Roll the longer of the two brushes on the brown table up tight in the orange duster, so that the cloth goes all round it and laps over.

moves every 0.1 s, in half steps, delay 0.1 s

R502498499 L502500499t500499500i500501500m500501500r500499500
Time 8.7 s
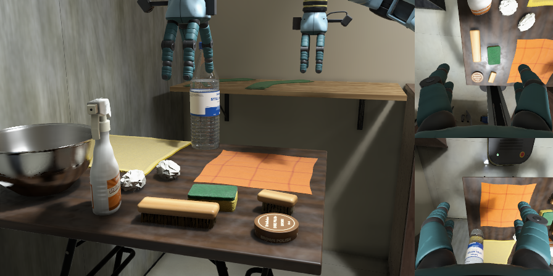C515 R568522522500600500472500404112t519434631i519566631m481566631r481434631e633480560 L491515436500600500528500596112t519566631i519434631m481434631r481566631e543472380

L501510496t500488500i500512500m500512500r500488500
L500528494
L495558488t500489500i500511500m500511500r500489500
L490586485500498500500t500489500i500511500m500511500r500489500
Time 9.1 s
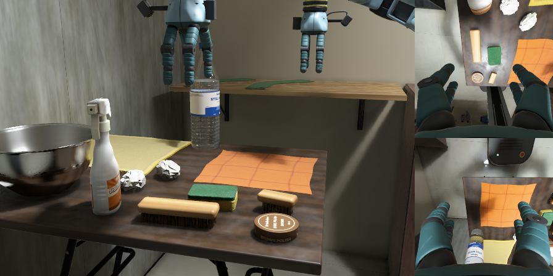C515 R568522522500600500472500404112t519434631i519566631m481566631r481434631e633480560 L491519436500600500528500596095t519555631i519444631m481444631r481556631e542473380

L487608480t500489500i500511500m500511500r500489500
L487620480t500489500i500511500m500511500r500489500
L487626480502498501500t500496500
L487626480t500481498i500529496m500529496r500471496
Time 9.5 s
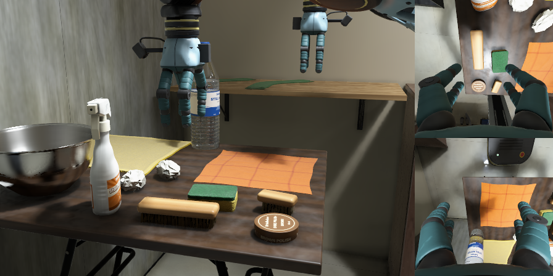C515 R568522522500600500472500404112t519434631i519566631m481566631r481434631e633480560 L488538433501600500527500596071t519543631i519455631m481455631r481545631e540481376

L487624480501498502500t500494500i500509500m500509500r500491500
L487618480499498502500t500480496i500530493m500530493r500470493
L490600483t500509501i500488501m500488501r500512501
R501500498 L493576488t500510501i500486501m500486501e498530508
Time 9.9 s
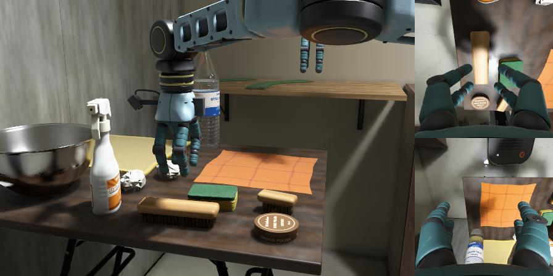C515 R568522522500600500472500404112t519434631i519566631m481566631r481434631e633480560 L485560430500600500525500597034t519528630i519477629m481477629r481523629e538491375

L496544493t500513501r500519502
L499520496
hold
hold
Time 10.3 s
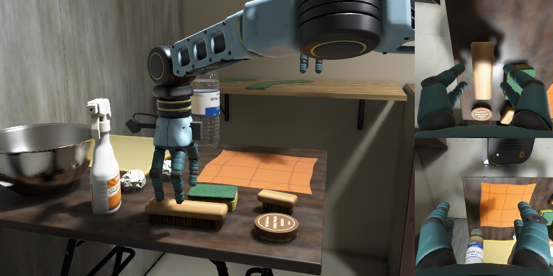C515 R568522522500600500472500404112t519434631i519566631m481566631r481434631e633480560 L484568428500600500525500597065t519541631i519460631m481460631r481540631e537495376

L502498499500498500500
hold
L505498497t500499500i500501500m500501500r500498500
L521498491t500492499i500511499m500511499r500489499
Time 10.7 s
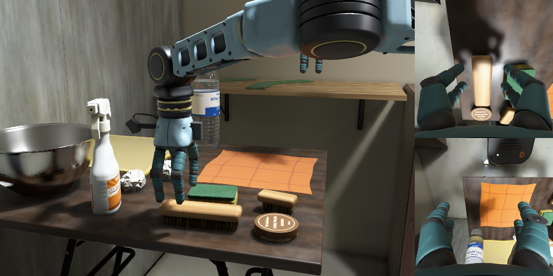C515 R568522522500600500472500404112t519434631i519566631m481566631r481434631e633480560 L485568428500600500525500597065t519541631i519459631m481459631r481540631e537495376

L540502484t500498500i500502500m500502500r500497500
L553518480502502501500t500490499i500515498m500515498r500485498
L556534478t500493500i500505500m500505500r500495500
L539544486t500490500i500505500m500505500r500495500
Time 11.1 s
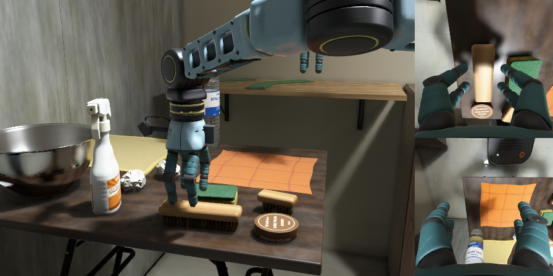C515 R568522522500600500472500404112t519434631i519566631m481566631r481434631e633480560 L491570426499600500525500597049t519533630i519468631m481468631r481531631e538493370

L519544493t500496501i500504501m500504501r500496501
L505530497i500501500m500501500r500500501
Lt500495499i500510498m500510498r500491498
Lt500493498i500511497m500511497r500489497
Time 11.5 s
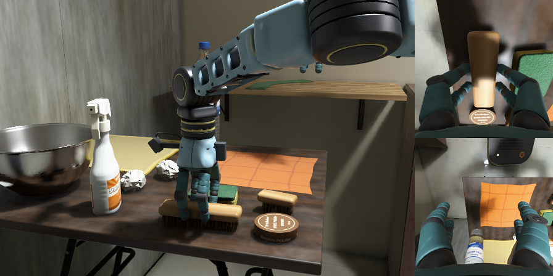C515 R568522522500600500472500404112t519434631i519566631m481566631r481434631e633480560 L494577425500600500525500597043t519529631i519470631m481470631r481529631e539496367

L502500499t500492498i500513497m500513497r500486497
Lt500491498i500514497m500513497r500486497
Lt500490498i500515497m500514497r500485497
Li500517496m500516496r500483496
Lt500489498i500518496m500517496r500482496
Lt500488497i500519495m500519495r500481495
Lt500487497i500521495m500520495r500480494
L503500497t500486496i500522494m500521494r500478493
Li500523493m500522494r500477493
Lt500485496i500524493m500524493r500476492
Lt500484495i500526492m500525492r500475491
Lt500483495i500527491m500526492r500473491
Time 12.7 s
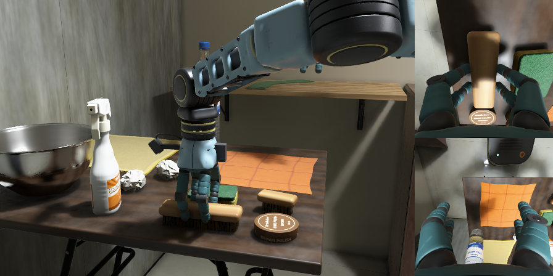C515 R568522522500600500472500404112t519434631i519566631m481566631r481434631e633480560 L495577425500600500525500597039t519527630i519472631m481472631r481527631e539496367

Rt500501500i500499500m500499500r500501500 Lt500482495i500528490m500527491r500472490
R501502496500496500500t500512500i500488500m500488500r500512500 L502488499500498500500t500482494i500529489m500529490r500471489
R495506495500490500500 L502472499500494500500t500481494i500530489m500530489r500470489
R490512491500482500500t500511500i500489500m500489500r500511500 L504444501500486500500t500480494i500532488m500531489r500469488
R482518489500472500500t500510499i500490499m500490499r500510499 L509422507500478500500t500479493i500533487m500532488r500468487
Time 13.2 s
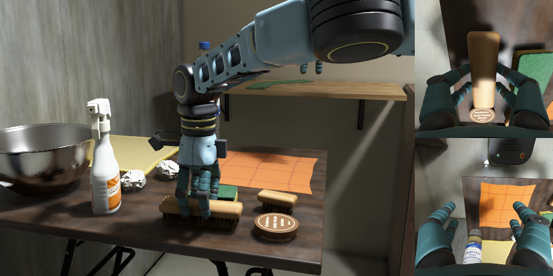C515 R567523522500600500476500403095t519445631i519556632m481556632r481444632e632480560 L495574425500600500523500597039t519527630i519472631m481472631r481527631e539495367

R479524486500464500500t500511500i500490500m500490500r500510500 L517420515500470500500
R475526485499460502500t500511500i500489500m500489500r500511500 L526434524500462500500
R475528485499458502500t500512500i500489500m500489500r500511500 L535456531500458500500
R473528484499458502500t500512500i500489500m500489500r500511500 L540476536500458500500e500478516
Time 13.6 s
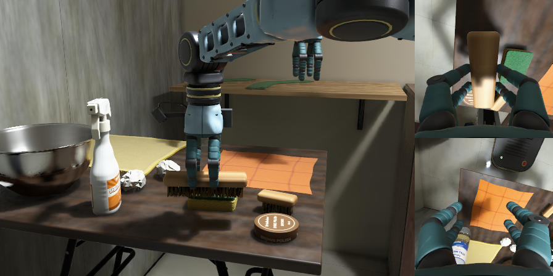C515 R562528519500600500501500400068t519459631i519543631m481543631r481457631e627479559 L499561428499600500500500600039t519527630i519472631m481472631r481527631e540488365

R474530482502458501500t500512500i500489500m500489500r500511500 L544488537501458498500e498482522
R474528482501458502500t500511500i500489500m500489500r500511500 L545496540501458498500
R476528483499458502500t500505500i500489500m500489500r500511500 L545498540500456500500
R475528485499458502500t500504500i500495500m500495500r500505500 L544500542500456500500
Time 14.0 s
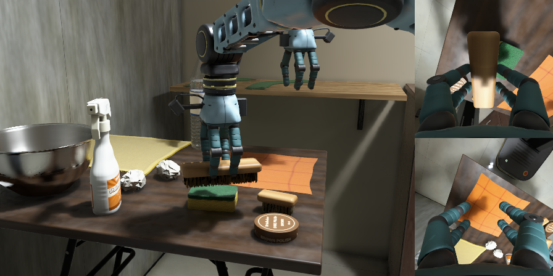C515 R558532517500600500524500403044t519472631i519532632m481532632r481468632e623479558 L505560435500600500477500597039t519527630i519472631m481472631r481527631e540486368

R475528485500458500500i500498499m500498499r500502499e468496489 L544500542500456500500
R474530482500458500500t500509498i500488497m500488497r500512497 L544500542501458498500
R474530482500456500500t500501500i500498500m500498500r500502500 L545500540501458498500
R473530484499458502500t500499500 L545500540500458500500
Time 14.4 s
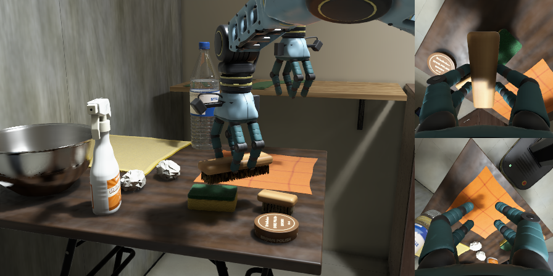C515 R552539514501600500551500414029t519478630i519523630m481523630r481477630e615479556 L514560443500600500449500586039t519527630i519472631m481472631r481527631e539484374

R473528484499458502500 L545500540500456500500
R473528484499458502500 L545500540500456500500
R476528483499458502500 L545500540500458500500
R474528482499458502500 L542500541502458501500
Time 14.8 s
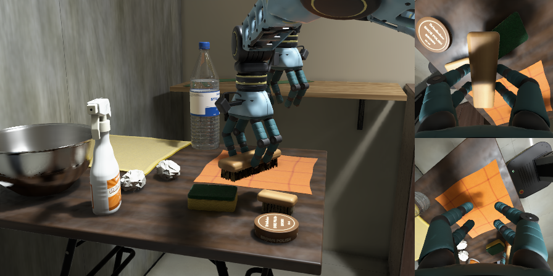C515 R548543511501600500570499428035t519475631i519526631m481526631r481474631e611480555 L521560449500600500430500572039t519527630i519472631m481472631r481527631e539482378

R474528482500458500500 L542500541502458501500
R474528482500458500500 L544500542502456501500
R475528485501458502500 L545500540501458498500
R477526485501460502500 L542498537501460498500
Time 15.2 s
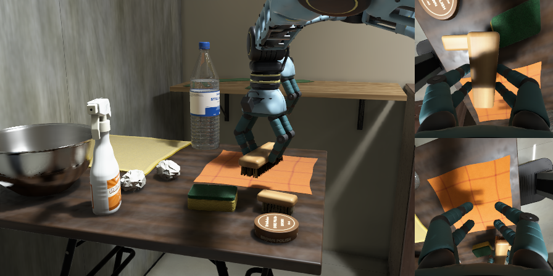C515 R543549509501600500586499449035t519474631i519526631m481526631r481474631e605482552 L529560457499600500414499551039t519527630i519472631m481472631r481527631e540481384

R481522486499466502500 L535498531500466500500
R484516489499476502500e482502489 L527498522500474500500
R491510493499486502500 L517500513
L509498505502494501500
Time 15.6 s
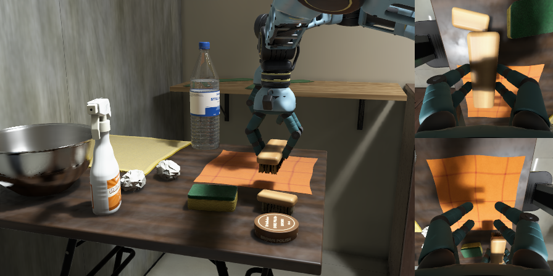C515 R539553507500600500594500467035t519474631i519526631m481526631r481474631e601484550 L534560462500600500406500533039t519527630i519472631m481472631r481527631e540480390

R501500496500498500500
hold
hold
hold
hold
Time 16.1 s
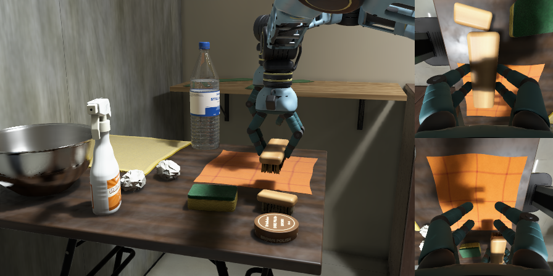C515 R539553506500600500595500469035t519474631i519526631m481526631r481474631e600483549 L535560463500600500405500531039t519527630i519472631m481472631r481527631e540480391

hold
R503496497
hold
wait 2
B500499500
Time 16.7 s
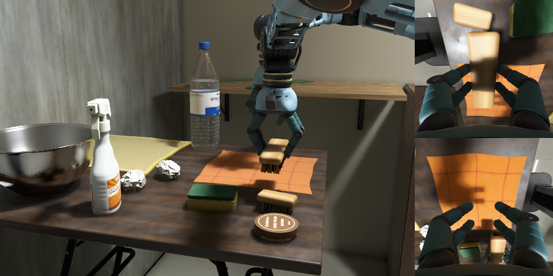C515 R539553506500600500595500469035t519474631i519526631m481526631r481474631e600483549 L535560463500600500405500532039t519527630i519472631m481472631r481527631e540480390

B502491500
B505477500
B507463500
L503500511498500499500 B509453499
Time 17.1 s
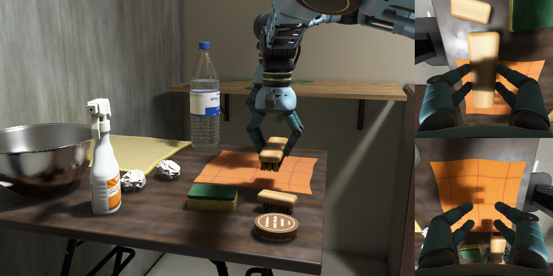C515 R539553514500600500595500469035t519474631i519526631m481526631r481474631e601483558 L535560471500600501405499531039t519527630i519472631m481472631r481527631e541480399

B511448499
B511448499
B509453500
B507463500
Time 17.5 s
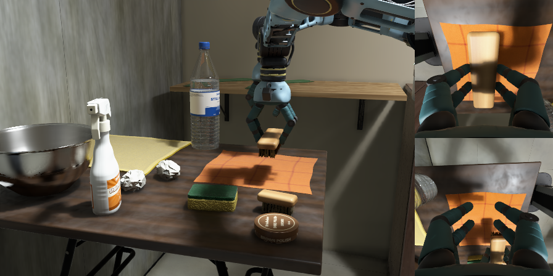C515 R541553538500600499595500468035t519474631i519526631m481526631r481474631e603483581 L538561495500600500405500532039t519527630i519472631m481472631r481527631e543480422

B505477500
B502491499
hold
hold
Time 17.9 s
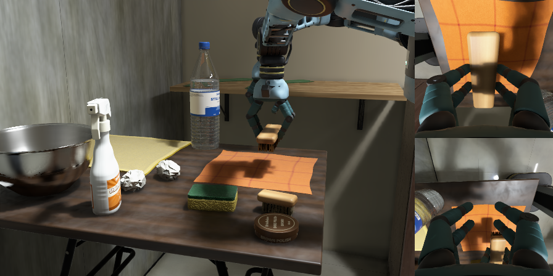C515 R542553544500600500595500468035t519474631i519526631m481526631r481474631e604483587 L538560501500600500405500532039t519527630i519472631m481472631r481527631e543480428

hold
hold
hold
hold
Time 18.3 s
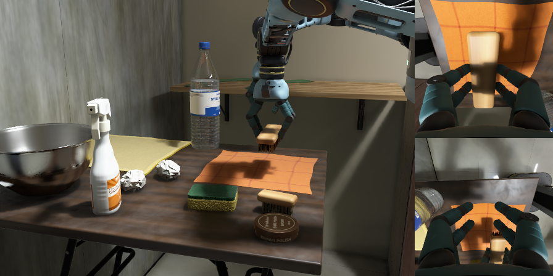C515 R542553544500600500595500468035t519474631i519526631m481526631r481474631e604483587 L538560501500600500405500532039t519527630i519472631m481472631r481527631e543480428

hold
hold
hold
L501502498
L501516498
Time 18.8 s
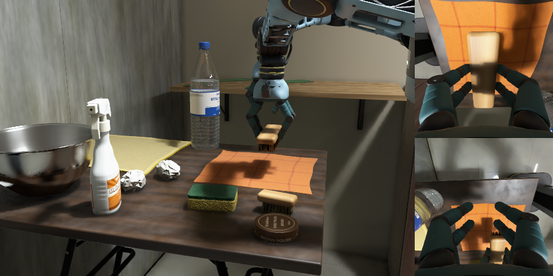C515 R542553544500600500595500468035t519474631i519526631m481526631r481474631e604483587 L538560501500600500405500532039t519527630i519472631m481472631r481527631e543480428

L499536496
L497560495500498500500
L497576495
L497568495
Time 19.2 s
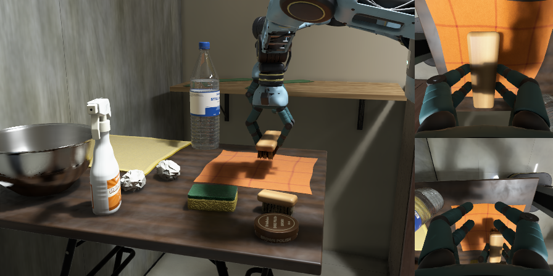C515 R542553544500600500595500468035t519474631i519526631m481526631r481474631e604483587 L538568500500600500405500531039t519527630i519472631m481472631r481527631e542485430

L499550496
L501526496
hold
hold
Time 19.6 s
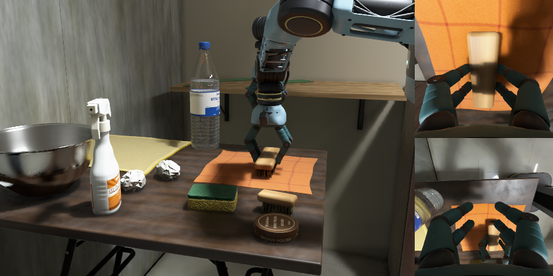C515 R542553544500600500595500468035t519474631i519526631m481526631r481474631e604483587 L537577500500600500405500531039t519527630i519472631m481472631r481527631e542488431

hold
Lt500484496i500526492m500525492r500475491
Lt500495499i500509498m500509498r500491498
Lt500501500i500499500m500499500r500501500
Lt500503500i500497500m500497500r500503500
Lt500505500i500495500m500495500r500505500
Lt500508500i500492500m500492500r500508500
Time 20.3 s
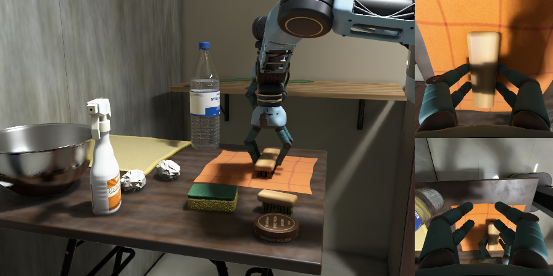C515 R542553544500600500595500468035t519474631i519526631m481526631r481474631e604483587 L537577500500600500405500531044t519529631i519469631m481470631r481530631e542488431

Li500494500m500494500
Li500497500r500504500
Lm500499500
hold
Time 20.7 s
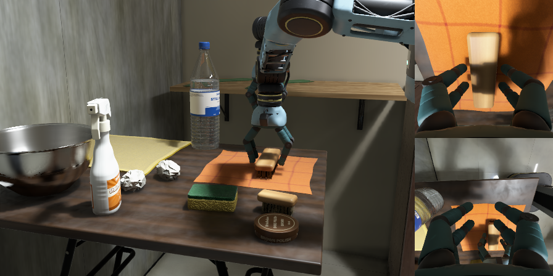C515 R542553544500600500595500468035t519474631i519526631m481526631r481474631e604483587 L537577500500600500405500531057t519537631i519464631m481464631r481536631e542488431

R501500498 L502496499
R490506491 L502480499
R478514481 L499458498
R460524466 L483436493
R444534455 L463428490t500494500i500506500m500506500r500494500
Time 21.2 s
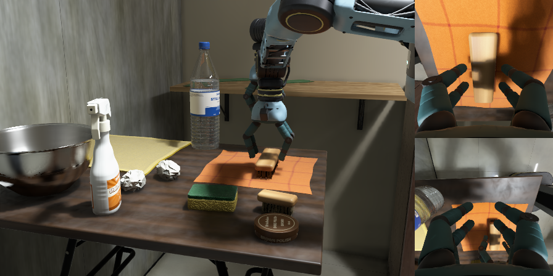C515 R540555542500600500595500468035t519474631i519526631m481526631r481474631e602484585 L537572500500600500405500531057t519537631i519464631m481464631r481536631e542487430

R430542445 L429450480t500497500i500504500m500504500r500496500
R423548441499498502500 L399482474t500491499i500514498m500515498r500485498
R419552440 L380508468t500495500i500505500m500505500r500495500
R422558445501498502500 L376520467i500505500m500505500r500495500
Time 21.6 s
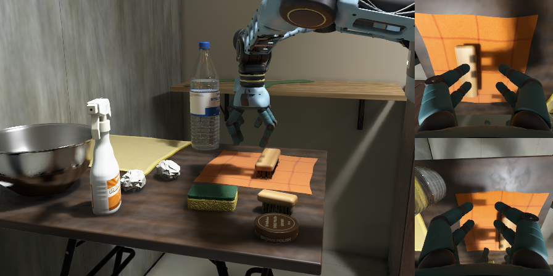C515 R525564532501600500595499469035t519474631i519526631m481526631r481474631e587490572 L521565496501600500405501531040t519529630i519473630m481473630r481526630e542486426

R433564458 L389542473499498502500i500502500m500502500r500498500
R446568472 L410560481t500491498i500515496m500515496r500484496
R462560487 L442566492t500498500i500501500m500500501r500500501
R476546497 L469556498t500493499i500511498m500510498r500490498
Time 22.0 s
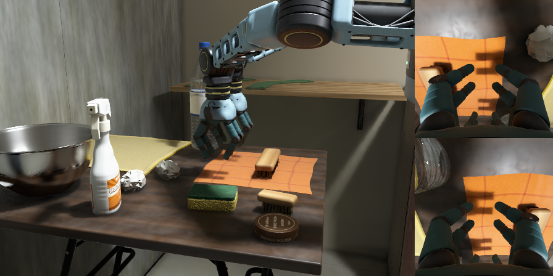C515 R515574526501600500595499469035t519474631i519526631m481526631r481474631e580496562 L504573493501600500405501530029t519524630i519479629m481480629r481520629e541493429

R489526501 L489534501t500503502i500493502m500493502r500507502
Lt500502501r500506501
hold
hold
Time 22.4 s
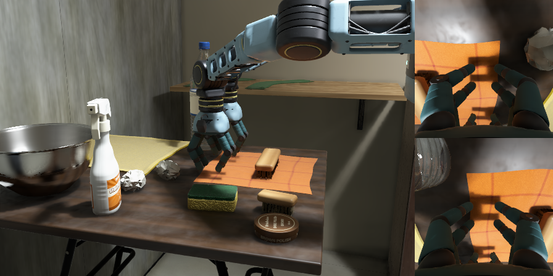C515 R512579526500600500595500469035t519474631i519526631m481526631r481474631e578501558 L502578493500600500405500530034t519525631i519475631m481475631r481524631e541498432

Li500499500
L502500501
hold
hold
R502498501
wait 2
R504504501 L505504497
R504512499 L507512498
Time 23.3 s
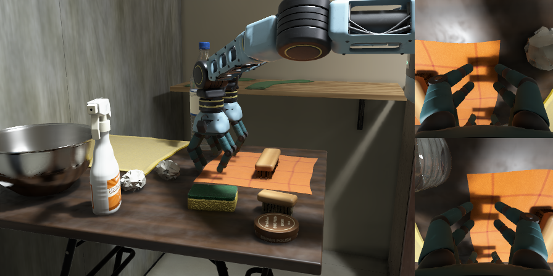C515 R512579526500600500595500469035t519474631i519526631m481526631r481474631e578501558 L502579493500600500405500530035t519526631i519474631m481474631r481526631e541498432

R506516500 L509518496
R504516499 L507518498
L505514497
R502502499 L502510499
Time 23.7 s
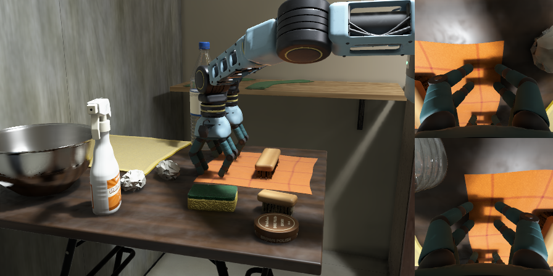C515 R513582526500600500595500469035t519474631i519526631m481526631r481474631e578502558 L502582493500600500405500530035t519526631i519474631m481474631r481526631e541500432

hold
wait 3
Lt500501500
R502502501
Li500499501
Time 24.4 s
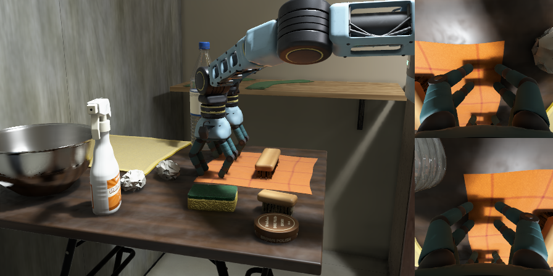C515 R513581526500600500595500469035t519474631i519526631m481526631r481474631e578502558 L502582493500600500405500530035t519526631i519474631m481474631r481526631e541500432

Lt500501501
hold
hold
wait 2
R501500498 L502504499
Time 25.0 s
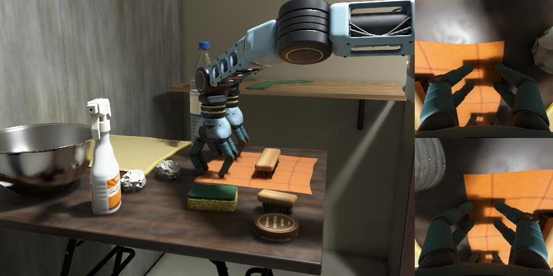C515 R513582526500600500595500469035t519474631i519526631m481526631r481474631e578502558 L502582493500600500405500530035t519526631i519474631m481474631r481526631e541500432

R501502498 Lr500501501
Lt500501500
hold
Li500498500
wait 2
R502502501t500505500i500494500m500494500r500506500 Lt500495500i500505500m500505500r500495500
hold
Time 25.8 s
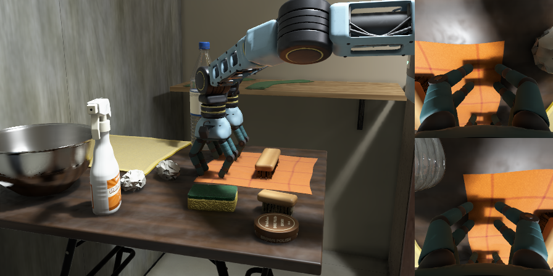C515 R513582526500600500595500469034t519475631i519525631m481526631r481475631e578502558 L502582493500600500405499530035t519525631i519474631m481474631r481526631e541500432

Rt500505500 L502502499t500495500r500494500
Rt500505500i500494500m500494500r500506500 Lt500495500i500505500m500505500r500494500
Rt500505500i500494500m500494500r500505500 L502504499t500495500i500505500m500505500r500495500
R502504501t500505500i500494500r500505500 Lt500495500i500505500m500505500r500495500
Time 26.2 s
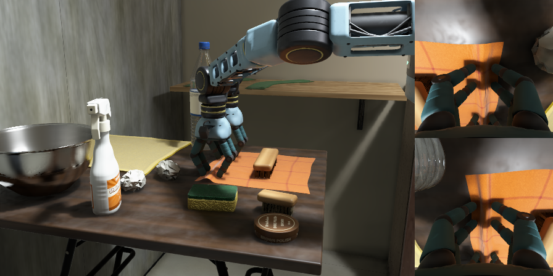C515 R513582526500600500595500469022t519481631i519520631m481520631r481481631e578502558 L502582493500600500405500530024t519520631i519479631m481479631r481520631e541500432

Rt500505500i500494500m500494500r500505500 Lt500495500i500505500m500505500r500495500
R502502501t500505500i500494500m500494500r500505500 Lt500495500i500505500m500505500r500495500
Rt500505500i500494500r500505500 Lt500495500i500505500m500505500r500495500
Rt500505500i500494500m500495500r500505500 Lt500495500i500505500m500505500r500495500
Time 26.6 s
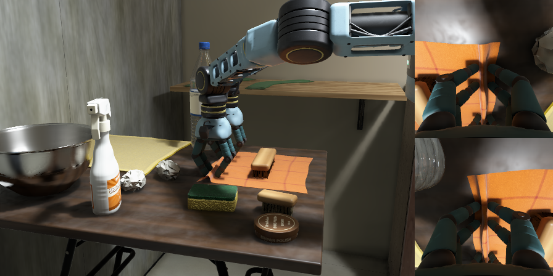C515 R513582526500600500595500469008t519488631i519512631m481513631r481487631e578502558 L503582493500600500405500530011t519513631i519486631m481485631r481514631e541500432

R500504500t500505500i500494500m500495500r500505500 Lt500495500i500505500m500505500r500495500
Rt500505500i500494500m500495500r500505500 Lt500495500i500505500m500505500r500495500
Rt500505500i500494500m500495500r500505500 Lt500495500i500505500m500505500r500495500
R502502501t500506500i500499500m500495500r500505500 Lt500495500i500505500m500505500r500495500
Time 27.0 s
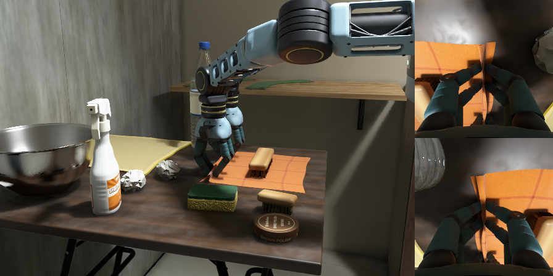C515 R513582526500600500595500469000t519492632i519509632m481509631r481492631e578502557 L503582493500600500405500530001t519507631i519490631m481490631r481509631e541500432

Rt500501499i500499499m500494500r500505500 L500504500t500495500i500505500m500505500r500496500
Rm500493499r500506499 Lt500494500i500506500m500506500r500495500
Rm500497499r500507499 Lt500499499i500502499r500494499
Rt500514494i500480490m500480489r500519489 Lm500503499r500493499
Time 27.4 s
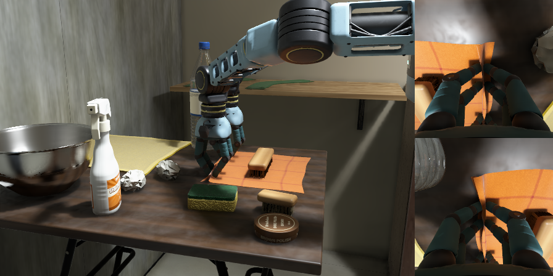C515 R513582526500600500595500469001t519492631i519509632m481508633r481492633e578502558 L503582493500600500405500530000t519505633i519490633m481492633r481507632e541500432

Rt500524487i500466478m500466476r500534476 L501506498t500485493i500521490m500520490r500481490
Rt500531479i500457464m500456462r500542462 L501504498t500475485i500535477m500535476r500466476
Rr500542463 L502504499t500467477i500544463m500545462r500457462
hold
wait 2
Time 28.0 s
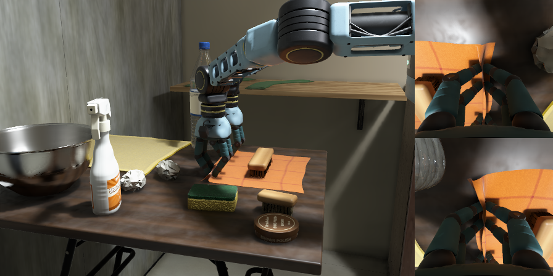C515 R513582526500600500595500469000t518494631i519509632m481507632r481493632e578502558 L502582493500600501405500530000t519505632i519491632m481492632r481506632e541500432

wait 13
Lm500543463
hold
hold
hold
hold
R509490498 L507490496
R518472497 L516474494
R531448492 L532452490
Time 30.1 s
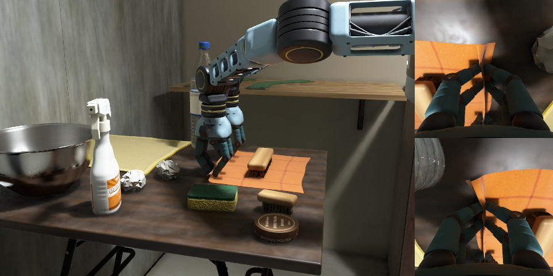C515 R513581526500600500595500469000t518494631i519509632m481507632r481494632e578502558 L503581493500600500405500530000t519505632i519491632m481493632r481507633e541500431

R547432486 L546434484
R564432481 L562432480
R577442478 L571442476
R584462476 L580462475
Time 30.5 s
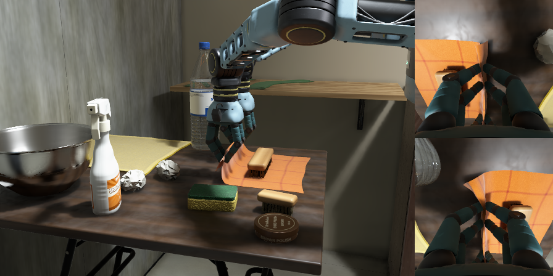C515 R523569523499600500595501469000t518494631i519509632m481507632r481494632e583492566 L513569489499600500405499530000t519505632i519491632m481493632r481507633e541489422

R588482475 L584482474
R581504477 L580502475
R570518480 L571516478
R554528484 L553526482
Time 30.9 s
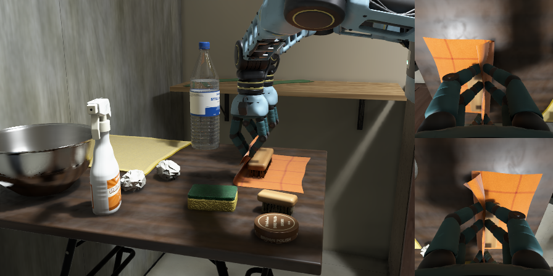C515 R536568519499600500595501469000t518494631i519509632m481507632r481494632e586489571 L525568485499600500405499530000t519505632i519491632m481493632r481507633e541485416

R539528488 L537526487
R523520494 L521518493
L511508497
hold
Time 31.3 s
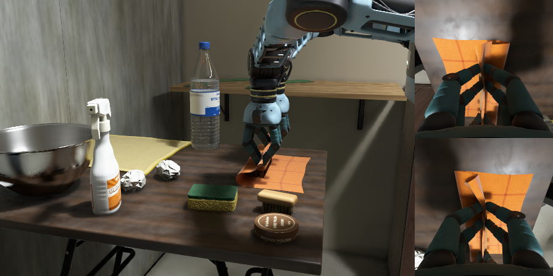C515 R542572517500600500595500469000t518494631i519509632m481507632r481494632e587491573 L531572483500600500405500530000t519505632i519491632m481493632r481507633e541486414

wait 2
R504498499i500458465m500458463r500541464 L505500497t500469478i500544464m500542464r500457463
R509498498t500523486i500466476m500466475r500533476 L507498496t500476485i500536475m500535475r500465474
R516496496t500502496i500490493m500491492r500508493 L516496494t500498496i500511493m500509493r500491492
R523494494t500496500i500501499m500502498r500497499 L523494492t500504499i500501499m500499499r500501498
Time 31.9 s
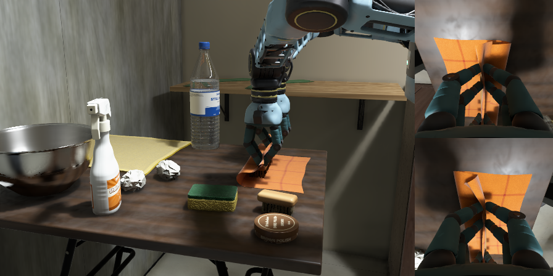C515 R543572516500600500595500469000t518494631i519509632m481507632r481494632e588490573 L532572483500600500405500530000t519505632i519491632m481493632r481507633e542486413

R525488492t500482500i500516499m500517499r500481499 L525490492t500518499i500486499m500484499r500515498
R523482492t500489502i500510501m500510501r500488501 L523482492t500510501i500492500m500491501r500508500e504484493
R506468493499500498500t500483500i500518500m500519500r500481500 L507466496499500496500t500517500i500483500m500482500r500517500e505482497
R485460494497500495500t500479500i500522500m500522500r500478500 L492454500496500491500t500520500i500478500m500478500r500522500
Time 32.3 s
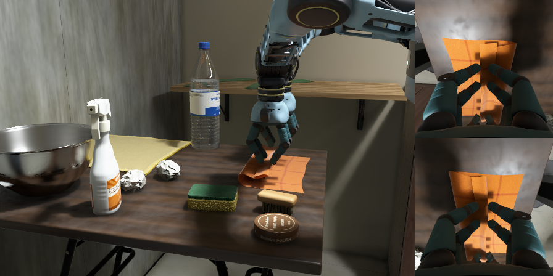C515 R547570515500600500595500469022t518480631i519518631m481518631r481481631e589489574 L536570482500600500405500530019t519518631i519483631m481483631r481517631e542483412

R454470487496500486500t500477500i500524500m500524500r500476500 L475454501493500481500t500521500i500478500m500478500r500523500
R436492478493500479500r500483500 L468464501491500474500r500516500
R444512478495500482500 L473478501493500473500
R467524484497500489500 L482486499495500480500
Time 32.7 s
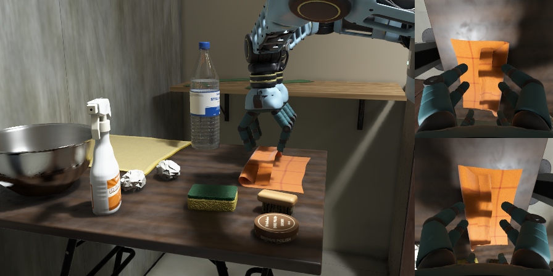C515 R539566513509600497595491469068t518457631i519541631m481541631r481459631e584491567 L532562482512599496405512530061t519539631i519462631m481462631r481538631e542484414

R488518492 L492492500
R499508498 Li500499500
L502498501500500500500
hold
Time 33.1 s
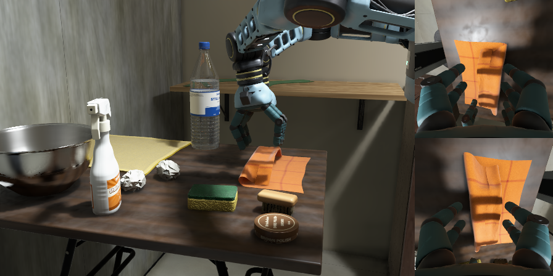C515 R536568511512599497594487469071t518456631i519543631m481543631r481457631e582493565 L530561482518598494406519530064t519540631i519460631m481460631r481540631e542485415

hold
hold
R502518499500498500500e497506495
R504536499t500505500i500494500m500494500r500506500e497512495
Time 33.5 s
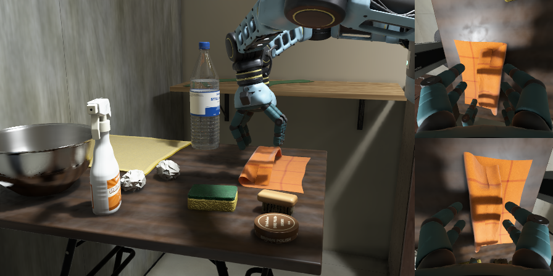C515 R536569511512599497594487469071t518456631i519543631m481543631r481457631e582493565 L530561482518598494406519530064t519540631i519460631m481460631r481540631e542485415

R504548499500498500500t500511500i500488500m500488500r500512500
R504546501500498500500t500511500i500488500r500512500
R502530501t500512500i500488500m500488500r500512500
Rt500503499i500496499m500495499r500504499
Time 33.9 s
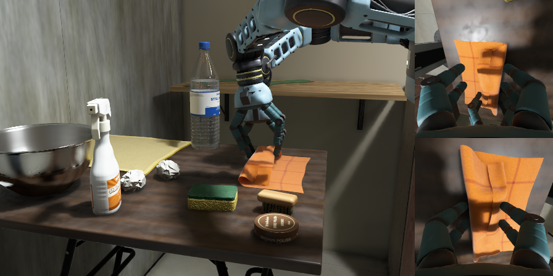C515 R536577511513599497595487471048t518468631i519532631m481533631r481468631e581497564 L530561482518598494406519530064t519540631i519460631m481460631r481540631e542485415

Rt500510498i500484497m500483497r500516497
Rt500519494i500472491m500472491r500528491
Rt500524493i500466487m500465487r500534487
Rm500466487
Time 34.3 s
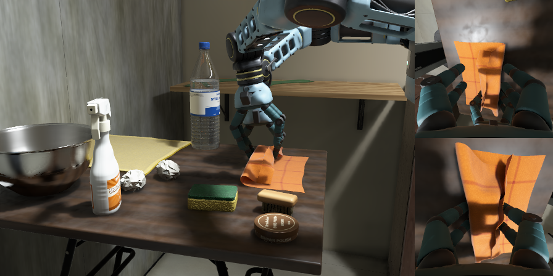C515 R536577511512599497595487471044t518469631i519530631m481530631r481470631e581497564 L530561482518598494406519530064t519540631i519460631m481460631r481540631e542485415

Rt500523493
hold
hold
R504496499503500511500
R509494498506500523500
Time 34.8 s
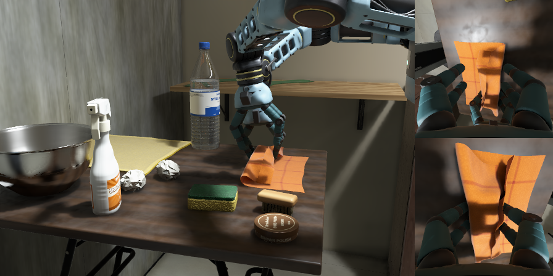C515 R536577511511599497595489471044t518469631i519530631m481530631r481470631e581496564 L530561482518598494406519530064t519540631i519460631m481460631r481540631e542485415

R513492497509500534500
R514492496512500539500
R514494496511500541500
R514494496513500543500
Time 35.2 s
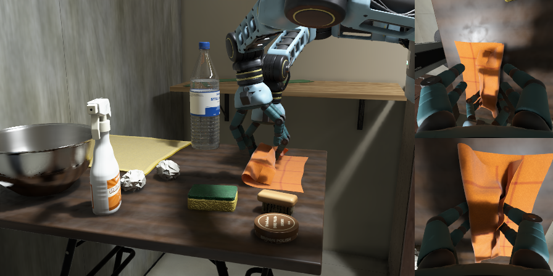C515 R538576511489599504595512471044t518469631i519530631m481530631r481470631e583491566 L530561482518598494406519530064t519540631i519460631m481460631r481540631e542485415

R516496496511500543500 L499502502497500495500
R516498496513498543500 L496504505497500489500
R516500496511500543500e496484486 L490508512495500482500
R514500496513500543500 L487510517492500475500
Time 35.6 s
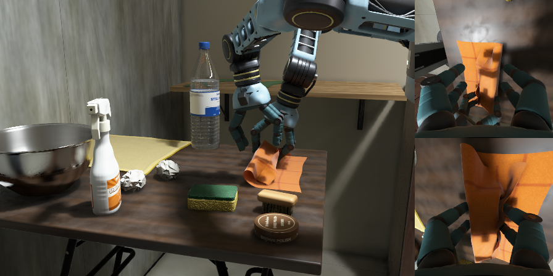C515 R539576511466593511589536473044t518469631i519530631m481530631r481470631e584487566 L529561482522597493407523529064t519540631i519460631m481460631r481540631e541486416

R512500495511500543500 L484512520490498468500
R512502495513500543500 L485514523489498464500
R513500497513500543500 L485516523489498464500
R514496496511500543500 L485516523491498466500
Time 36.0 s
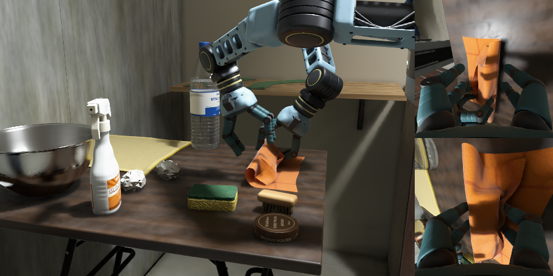C515 R541576510443580518577560477044t518469631i519530631m481530631r481471631e582487562 L527564486542590487414544527064t519540631i519460631m481460631r481540631e541493427

R510494494508500538500 L486514519491498473500
R507494496506500529500e486514469 L494512515494500477500
R505496497505500518500 L509516513
Ri500467488 L524526511497500495500
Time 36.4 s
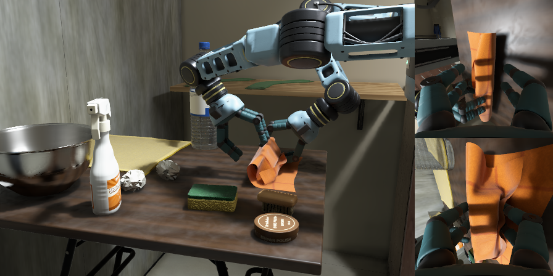C515 R542575510427565522562576481044t518469631i519530631m481530631r481471631e578491557 L525566489557580483423559524064t519540631i519460631m481460631r481540631e545503443

L533536507
L537542502
L534536499
L524528494t500494500i500506500m500506500r500494500
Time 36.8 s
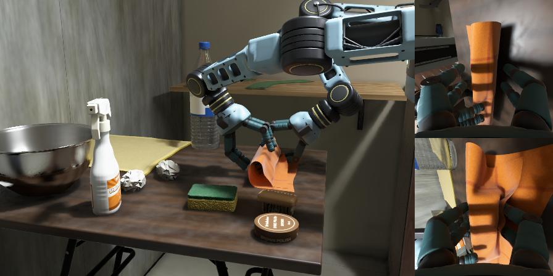C515 R542575510426563522561577482044t518469631i519530631m481530631r481471631e578491555 L531574491558580482424561523064t519540631i519460631m481460631r481540631e545507444

L516516496502500501500t500488500i500512500m500512500r500488500
L509510496t500488500i500512500m500512500r500488500
Lt500488500i500512500m500512500r500488500
Lt500495499i500508499m500508499r500492499
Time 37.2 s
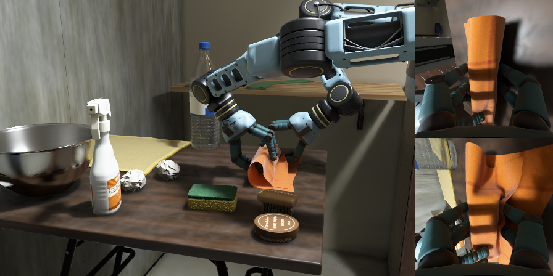C515 R542575510426563522561577482044t518469631i519530631m481530631r481471631e578491555 L532576490558580483424560523040t519528631i519471631m481471631r481529631e545508442

Lt500486496i500521494m500521494r500479494
Rr500533488 Lt500478492i500532487m500532487r500468487
Lt500477492i500534486m500534486r500466486
hold
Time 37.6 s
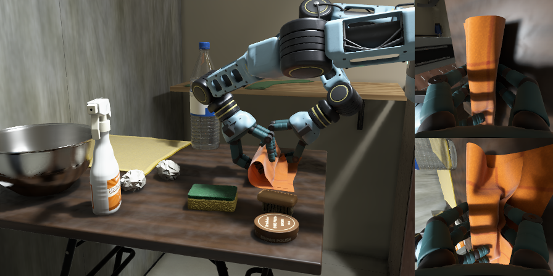C515 R542575510426563522561577482044t518469631i519530631m481530631r481471631e578491555 L533576490558580483424560523036t519526631i519473631m481474631r481526631e544508442

hold
R506496500t500521495i500470490m500470490r500530490
R511492499t500510498i500484496m500484496r500515496 L502498499499500502500
R521482500t500498500i500501500m500501500r500498500 L501496498503500511500
R531474500501500498500t500494500i500507500m500506500r500493500 L499496498506500523500
R537468508497500489500t500486500i500515500m500514500r500484500 L501496496509498534500
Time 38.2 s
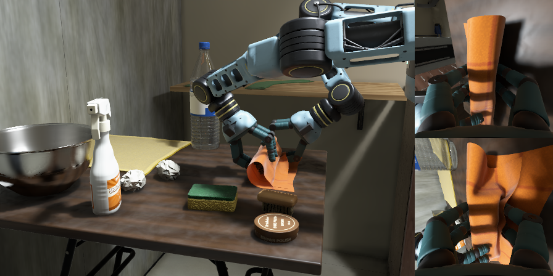C515 R543574510426563523560577482045t518469631i519530631m481531631r481470631e578490555 L533576491557581483423559524036t519526631i519474631m481473631r481525631e544507441

R533468516495500480500i500515500m500514500 L507500498509498540500
R523472521492500469500t500493500i500509500m500508500r500491500 L509500498511498543500
R511474522490500462500i500503500 L509502498513500543500
R498474522487500459500e548456559 L509502496513500541500
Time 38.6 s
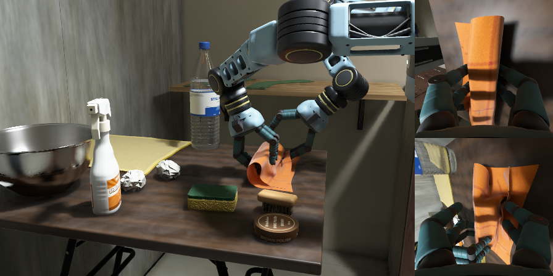C515 R549569512433571521568570480071t518456631i519544631m481544631r481457631e582485562 L532576490537592488412539526036t519525631i519474631m481473631r481525631e541499431

R490476520487500457500i500499500e544464550 L509502496513500541500e501452467
R485476517487500457500r500501500 L509500496513500541500
R484478514487500457500 L509496496513500543500
R482482514487500457500 L511494499513500543500
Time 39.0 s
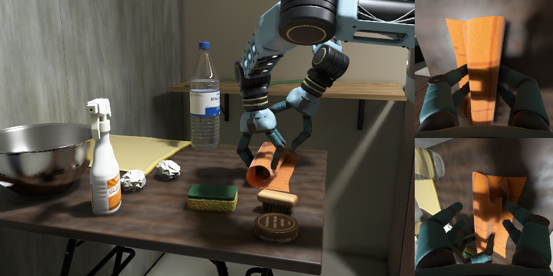C515 R548565516457589514586545475071t518456631i519544631m481544631r481456631e591478573 L533577490508600497405508528036t519525631i519473631m481474631r481525631e541488423

R482486512487500457500 L511494499513500543500
R481490507487500457500 L509496496513502543500r500467485
R482492505485500456500 L509496496513502541500i500535485
R481496501485500456500 L509498496513500541500
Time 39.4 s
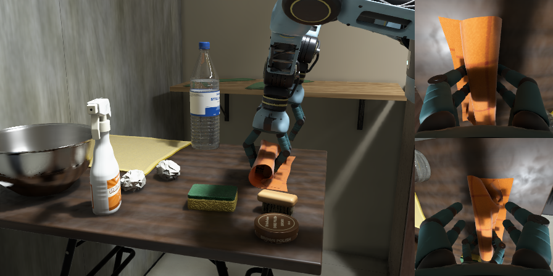C515 R545563518479598507593522472071t518456631i519543631m481544631r481457631e592479575 L534577490484599504406484528036t519524630i519472631m481475631r481527631e542482423

R479500500487500457500 L509498496513500543500
R478504496487500457500 L509500498513500543500
R477506493487500457500 L509500498513500543500e503500532
R477508493487500457500 L509498498513500543500e502504536
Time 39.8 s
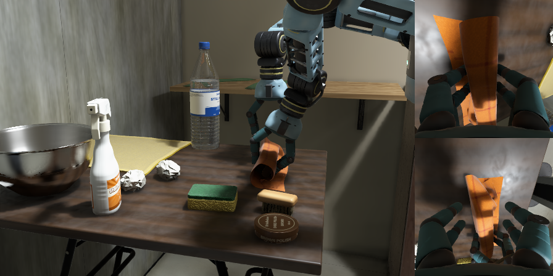C515 R541563518510599497595489471071t518456631i519543631m481544631r481457631e586487570 L535577489456589513415454526036t519524630i519472631m481475631r481527631e544478427

R475510493489500457500 L507498498513500543500
R476512491489500459500 L509496498513500543500
R476510489489500459500 L508496500513500541500
R480508490489500466500 L508496500513500537500
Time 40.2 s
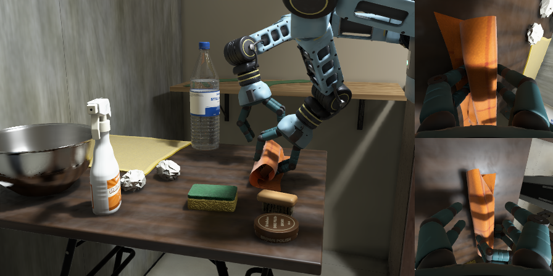C515 R537565516536593489589462473071t518456631i519543631m481544631r481457631e579496559 L535576489435573519430432522036t519524630i519472631m481475631r481527631e544482434

R486510492491500473500 L506496500510500530500
R499518487496500484500 L504496499505500518500
R510528480 L502498499
R519536478
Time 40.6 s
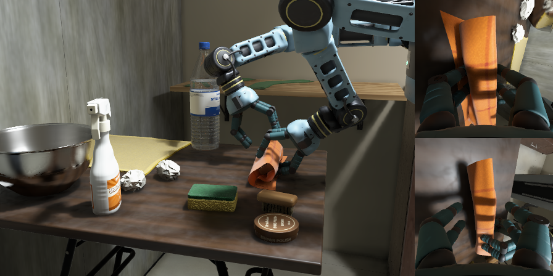C515 R535566514551585485581447476071t518456631i519543631m481544631r481457631e576501551 L536575489424561523442421518036t519524630i519472631m481475631r481527631e544485438

R522540479
R523534486 L502498501
R519528491t500507500i500494500m500494500r500507500
R514518496t500513500i500487500m500488500r500513500
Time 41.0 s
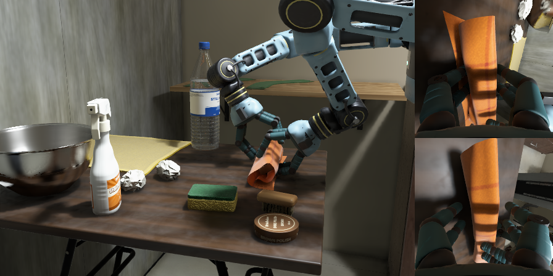C515 R538574511551585485581447476071t518456631i519543631m481544631r481457631e576505551 L536575489424560523442420518036t519524630i519472631m481475631r481527631e544485438

R509510498t500512500
Rt500512500i500488500m500488500r500512500
Rt500511500i500488500m500488500r500512500
Rt500504499i500494499m500494499r500506499 L502498499502500501500m500533485
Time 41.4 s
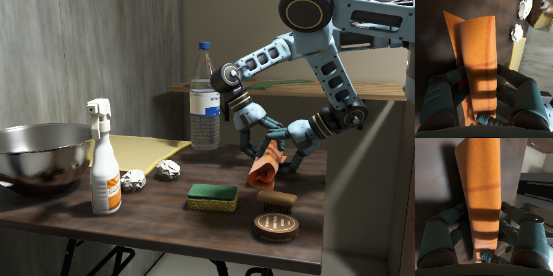C515 R540576510551585485581447476044t518471631i519532631m481532631r481470631e577505552 L536575489424560523442420518035t519524630i519472631m481475631r481526631e544485438

Rt500512497i500480495m500480495r500518495
Rt500521493i500467488m500467488r500530488 L502498499
Rt500523492i500464486m500464486r500533486
hold
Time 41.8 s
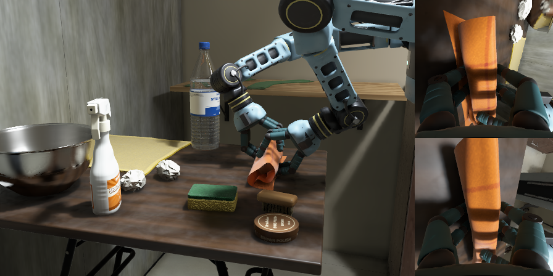C515 R540576510551585485581447476043t518472631i519531631m481532632r481472631e576505552 L536575489424560523442420517035t519524630i519473631m481474631r481526631e544486438

hold
Rr500532487
hold
Ri500465487 L505496497t500484495i500529490m500527490r500472490e503492503
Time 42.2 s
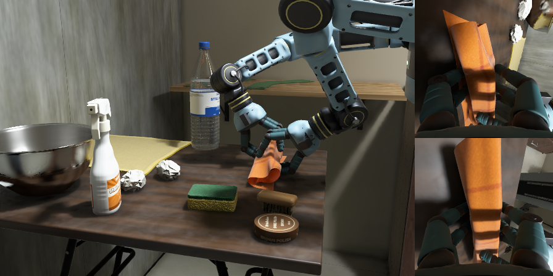C515 R540576510551585485581447476043t518471631i519530631m481532631r481473631e577505552 L536575489423560523442420517036t519524630i519472631m481474631r481527631e544486438

L509492496t500496499i500512497m500510497r500489497
L517484492t500507501i500497500m500495500r500504500
L525476484498500499500t500505501i500498500m500496500r500503500
R502502501504502509500 L527470470496500493500t500518500i500485499m500483499r500516499
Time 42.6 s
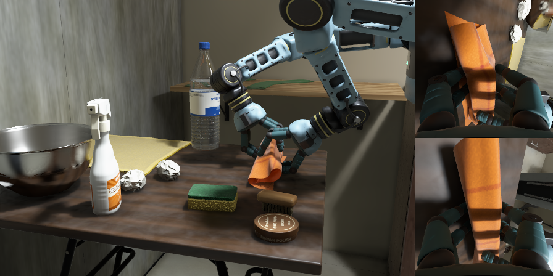C515 R540576510551585485581447476043t518471631i519530631m481533631r481474631e577505552 L537574489424560523442420517038t519526630i519472631m481474631r481528631e545484439

R502504499505502518500 L526468458494500484500i500482499m500484500r500516500
R502508499509500527500 L515466452491500473500t500511500i500482499m500488500r500512500
R502508499511500534500 L505466454489500464500i500493500
R502506499512500539500 L495468457489500459500i500501500e517436397
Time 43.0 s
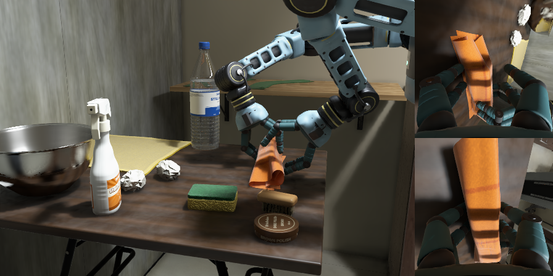C515 R539577510543589487586455474043t518470631i519529631m481533631r481474631e578503556 L541569482429567521436426520070t519542631i519456631m481459631r481542631e545478431

R502504501511500541500 L490468462489500457500e522452394
R502502501511500541500 L489470464489500457500e521476396
R504502501509500540500e512458522 L490470468489500459500e516498399
R504502499509498536500 L491476473491500466500e512512420
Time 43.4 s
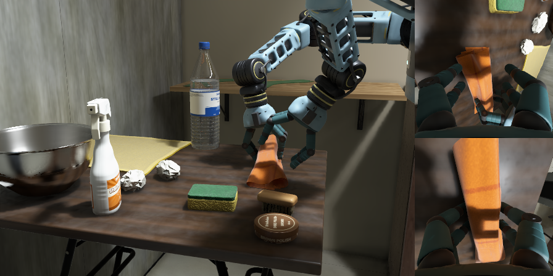C515 R539579511520598495594480471043t518470631i519529631m481533631r481474631e580496562 L540564475448584516419446524071t519543631i519456631m481457631r481543631e548469411

R504502499506498529500 L493482479492500475500e507514446
R502502499503500518500 L497490489496500486500e503512468
R502500501502500509500 Le501506490
hold
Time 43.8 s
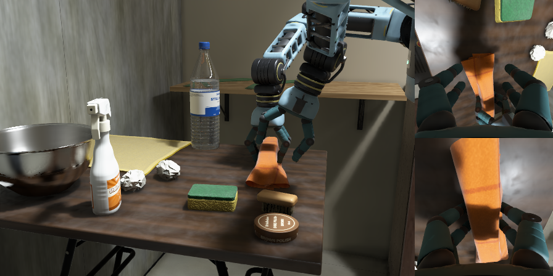C515 R539579510501600500596499471043t518470631i519529631m481533631r481474631e582490564 L539561471464592511412462527070t519543631i519456631m481457631r481543631e549471400

hold
hold
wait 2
R502502501
R502504501
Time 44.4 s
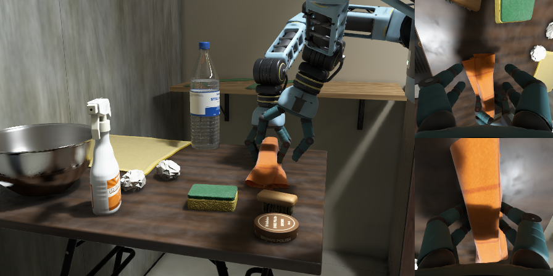C515 R539579511500600500596500471043t518470631i519529631m481533631r481474631e582490564 L539561471464593511411462527070t519543631i519456631m481457631r481543631e549471399

R502508501
R502510501
R502512501
R500512500
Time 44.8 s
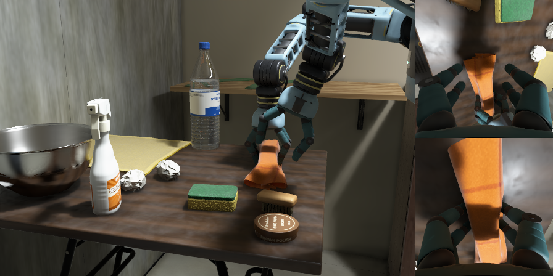C515 R539581511500600499596500472043t518470631i519529631m481533631r481474631e582491564 L539561471464593511411462527070t519543631i519456631m481457631r481543631e549471400

R502498501500500500500
hold
hold
R500500500
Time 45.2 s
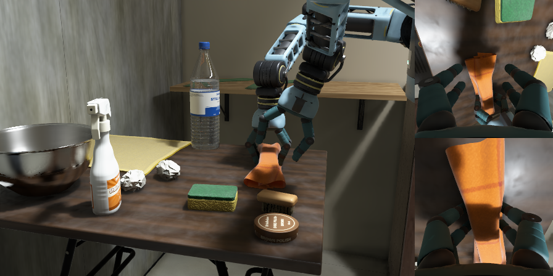C515 R539581511500600499596499472043t518470631i519529631m481533631r481474630e582491564 L539561471464593511411462527070t519543631i519456631m481457631r481543631e549471400

hold
hold
R502500501502502501500
Rt500519495i500474491m500470491r500523492
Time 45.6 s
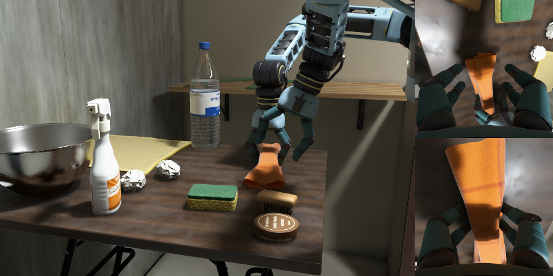C515 R539581511500600499596500472043t518470631i519529631m481533631r481474630e582491564 L539561471464593511411462527070t519543631i519456631m481457631r481543631e549471400

Rt500506499i500491498m500487498r500506499
R500500500t500496500i500505500m500501499r500492500
Rt500494501i500507501m500503500r500490501
Rt500494500i500508500m500504500r500489500
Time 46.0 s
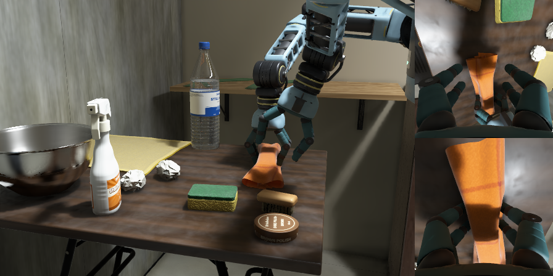C515 R539581511500600500596500471046t519468631i519530631m481533631r481471631e582491564 L539561471464593511411462527070t519543631i519456631m481457631r481543631e549471400

Ri500505500r500494500
Rt500499500m500501500r500498500
R502496501t500496500i500505500m500505500r500496500 Lt500505500i500495500m500495500r500505500
R502480501t500494500i500507500m500507500r500494500 L497494497499500496500t500517500i500484500m500483500r500517500
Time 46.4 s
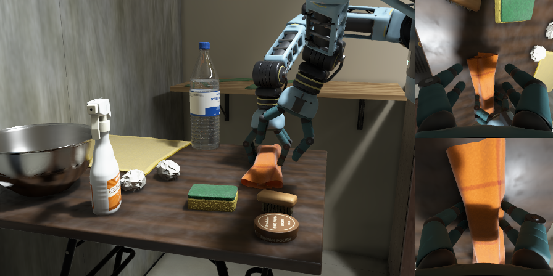C515 R539581511500600500596500471057t519463631i519537631m481536631r481463631e582491564 L539561471464593511411462527071t519543631i519456631m481457631r481543631e549471400

R502460501t500496500i500504500m500505500r500496500 L491486493496500491500t500520500i500478500m500478500r500523500
R505428505t500486500i500514500m500514500r500486500 L482474489494500484500t500517499m500482499
R510404515t500476500i500524500m500524500r500475500 L475464485494500477500r500510499
R518396538t500480500i500523500m500523500 L468456481492500471500
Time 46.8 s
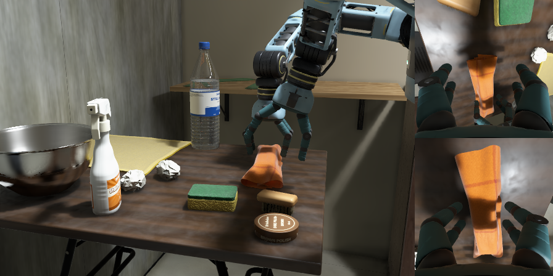C515 R539570512500600500596500471087t519447632i519551632m481551632r481450632e584486566 L536557469472596508408471528112t519565631i519435631m481436631r481565631e551470396

R530400564t500487499 L464452480491500466500
R535410581 L464452481490500468500
R536418585r500498500 L468456483492500471500
R532434571t500499500 L477464485492500477500
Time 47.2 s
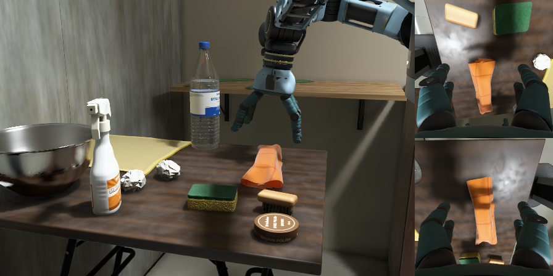C515 R543555522499600500596501471112t519435631i519566631m481566631r481435631e592479575 L530550466490599503405489529112t519566631i519434631m481435631r481566631e552471393

R525452553 L484474489494500484500
R515474529 L491486493496500491500
hold
R503496503
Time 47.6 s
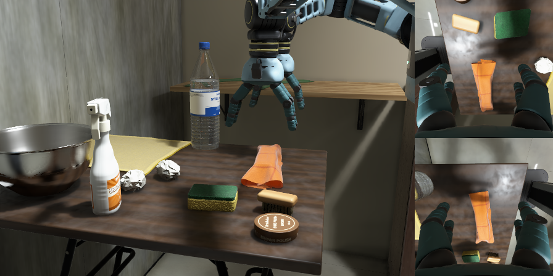C515 R547547531500600500596500471112t519434631i519566631m481566631r481434631e602477583 L527545464500600500404500529112t519566631i519434631m481434631r481566631e551471393

R502498501
hold
hold
hold
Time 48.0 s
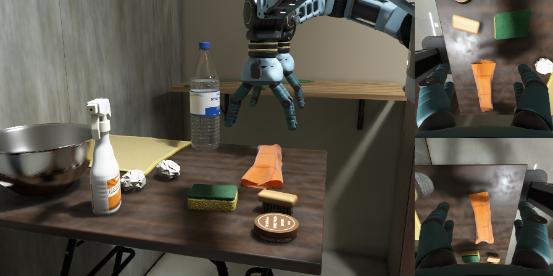C515 R547547531500600500596500471112t519434631i519566631m481566631r481434631e602476583 L527546464500600500404500529112t519566631i519434631m481434631r481566631e551471393

hold
hold
hold
hold
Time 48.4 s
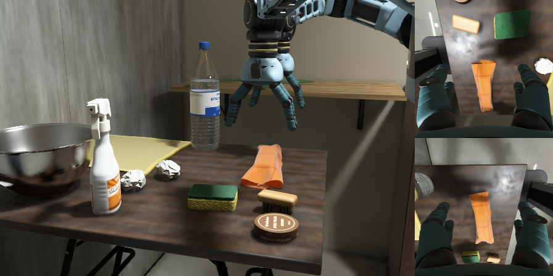C515 R547547531500600500596500471112t519434631i519566631m481566631r481434631e602476583 L527546464500600500404500529112t519566631i519434631m481434631r481566631e551471393

done
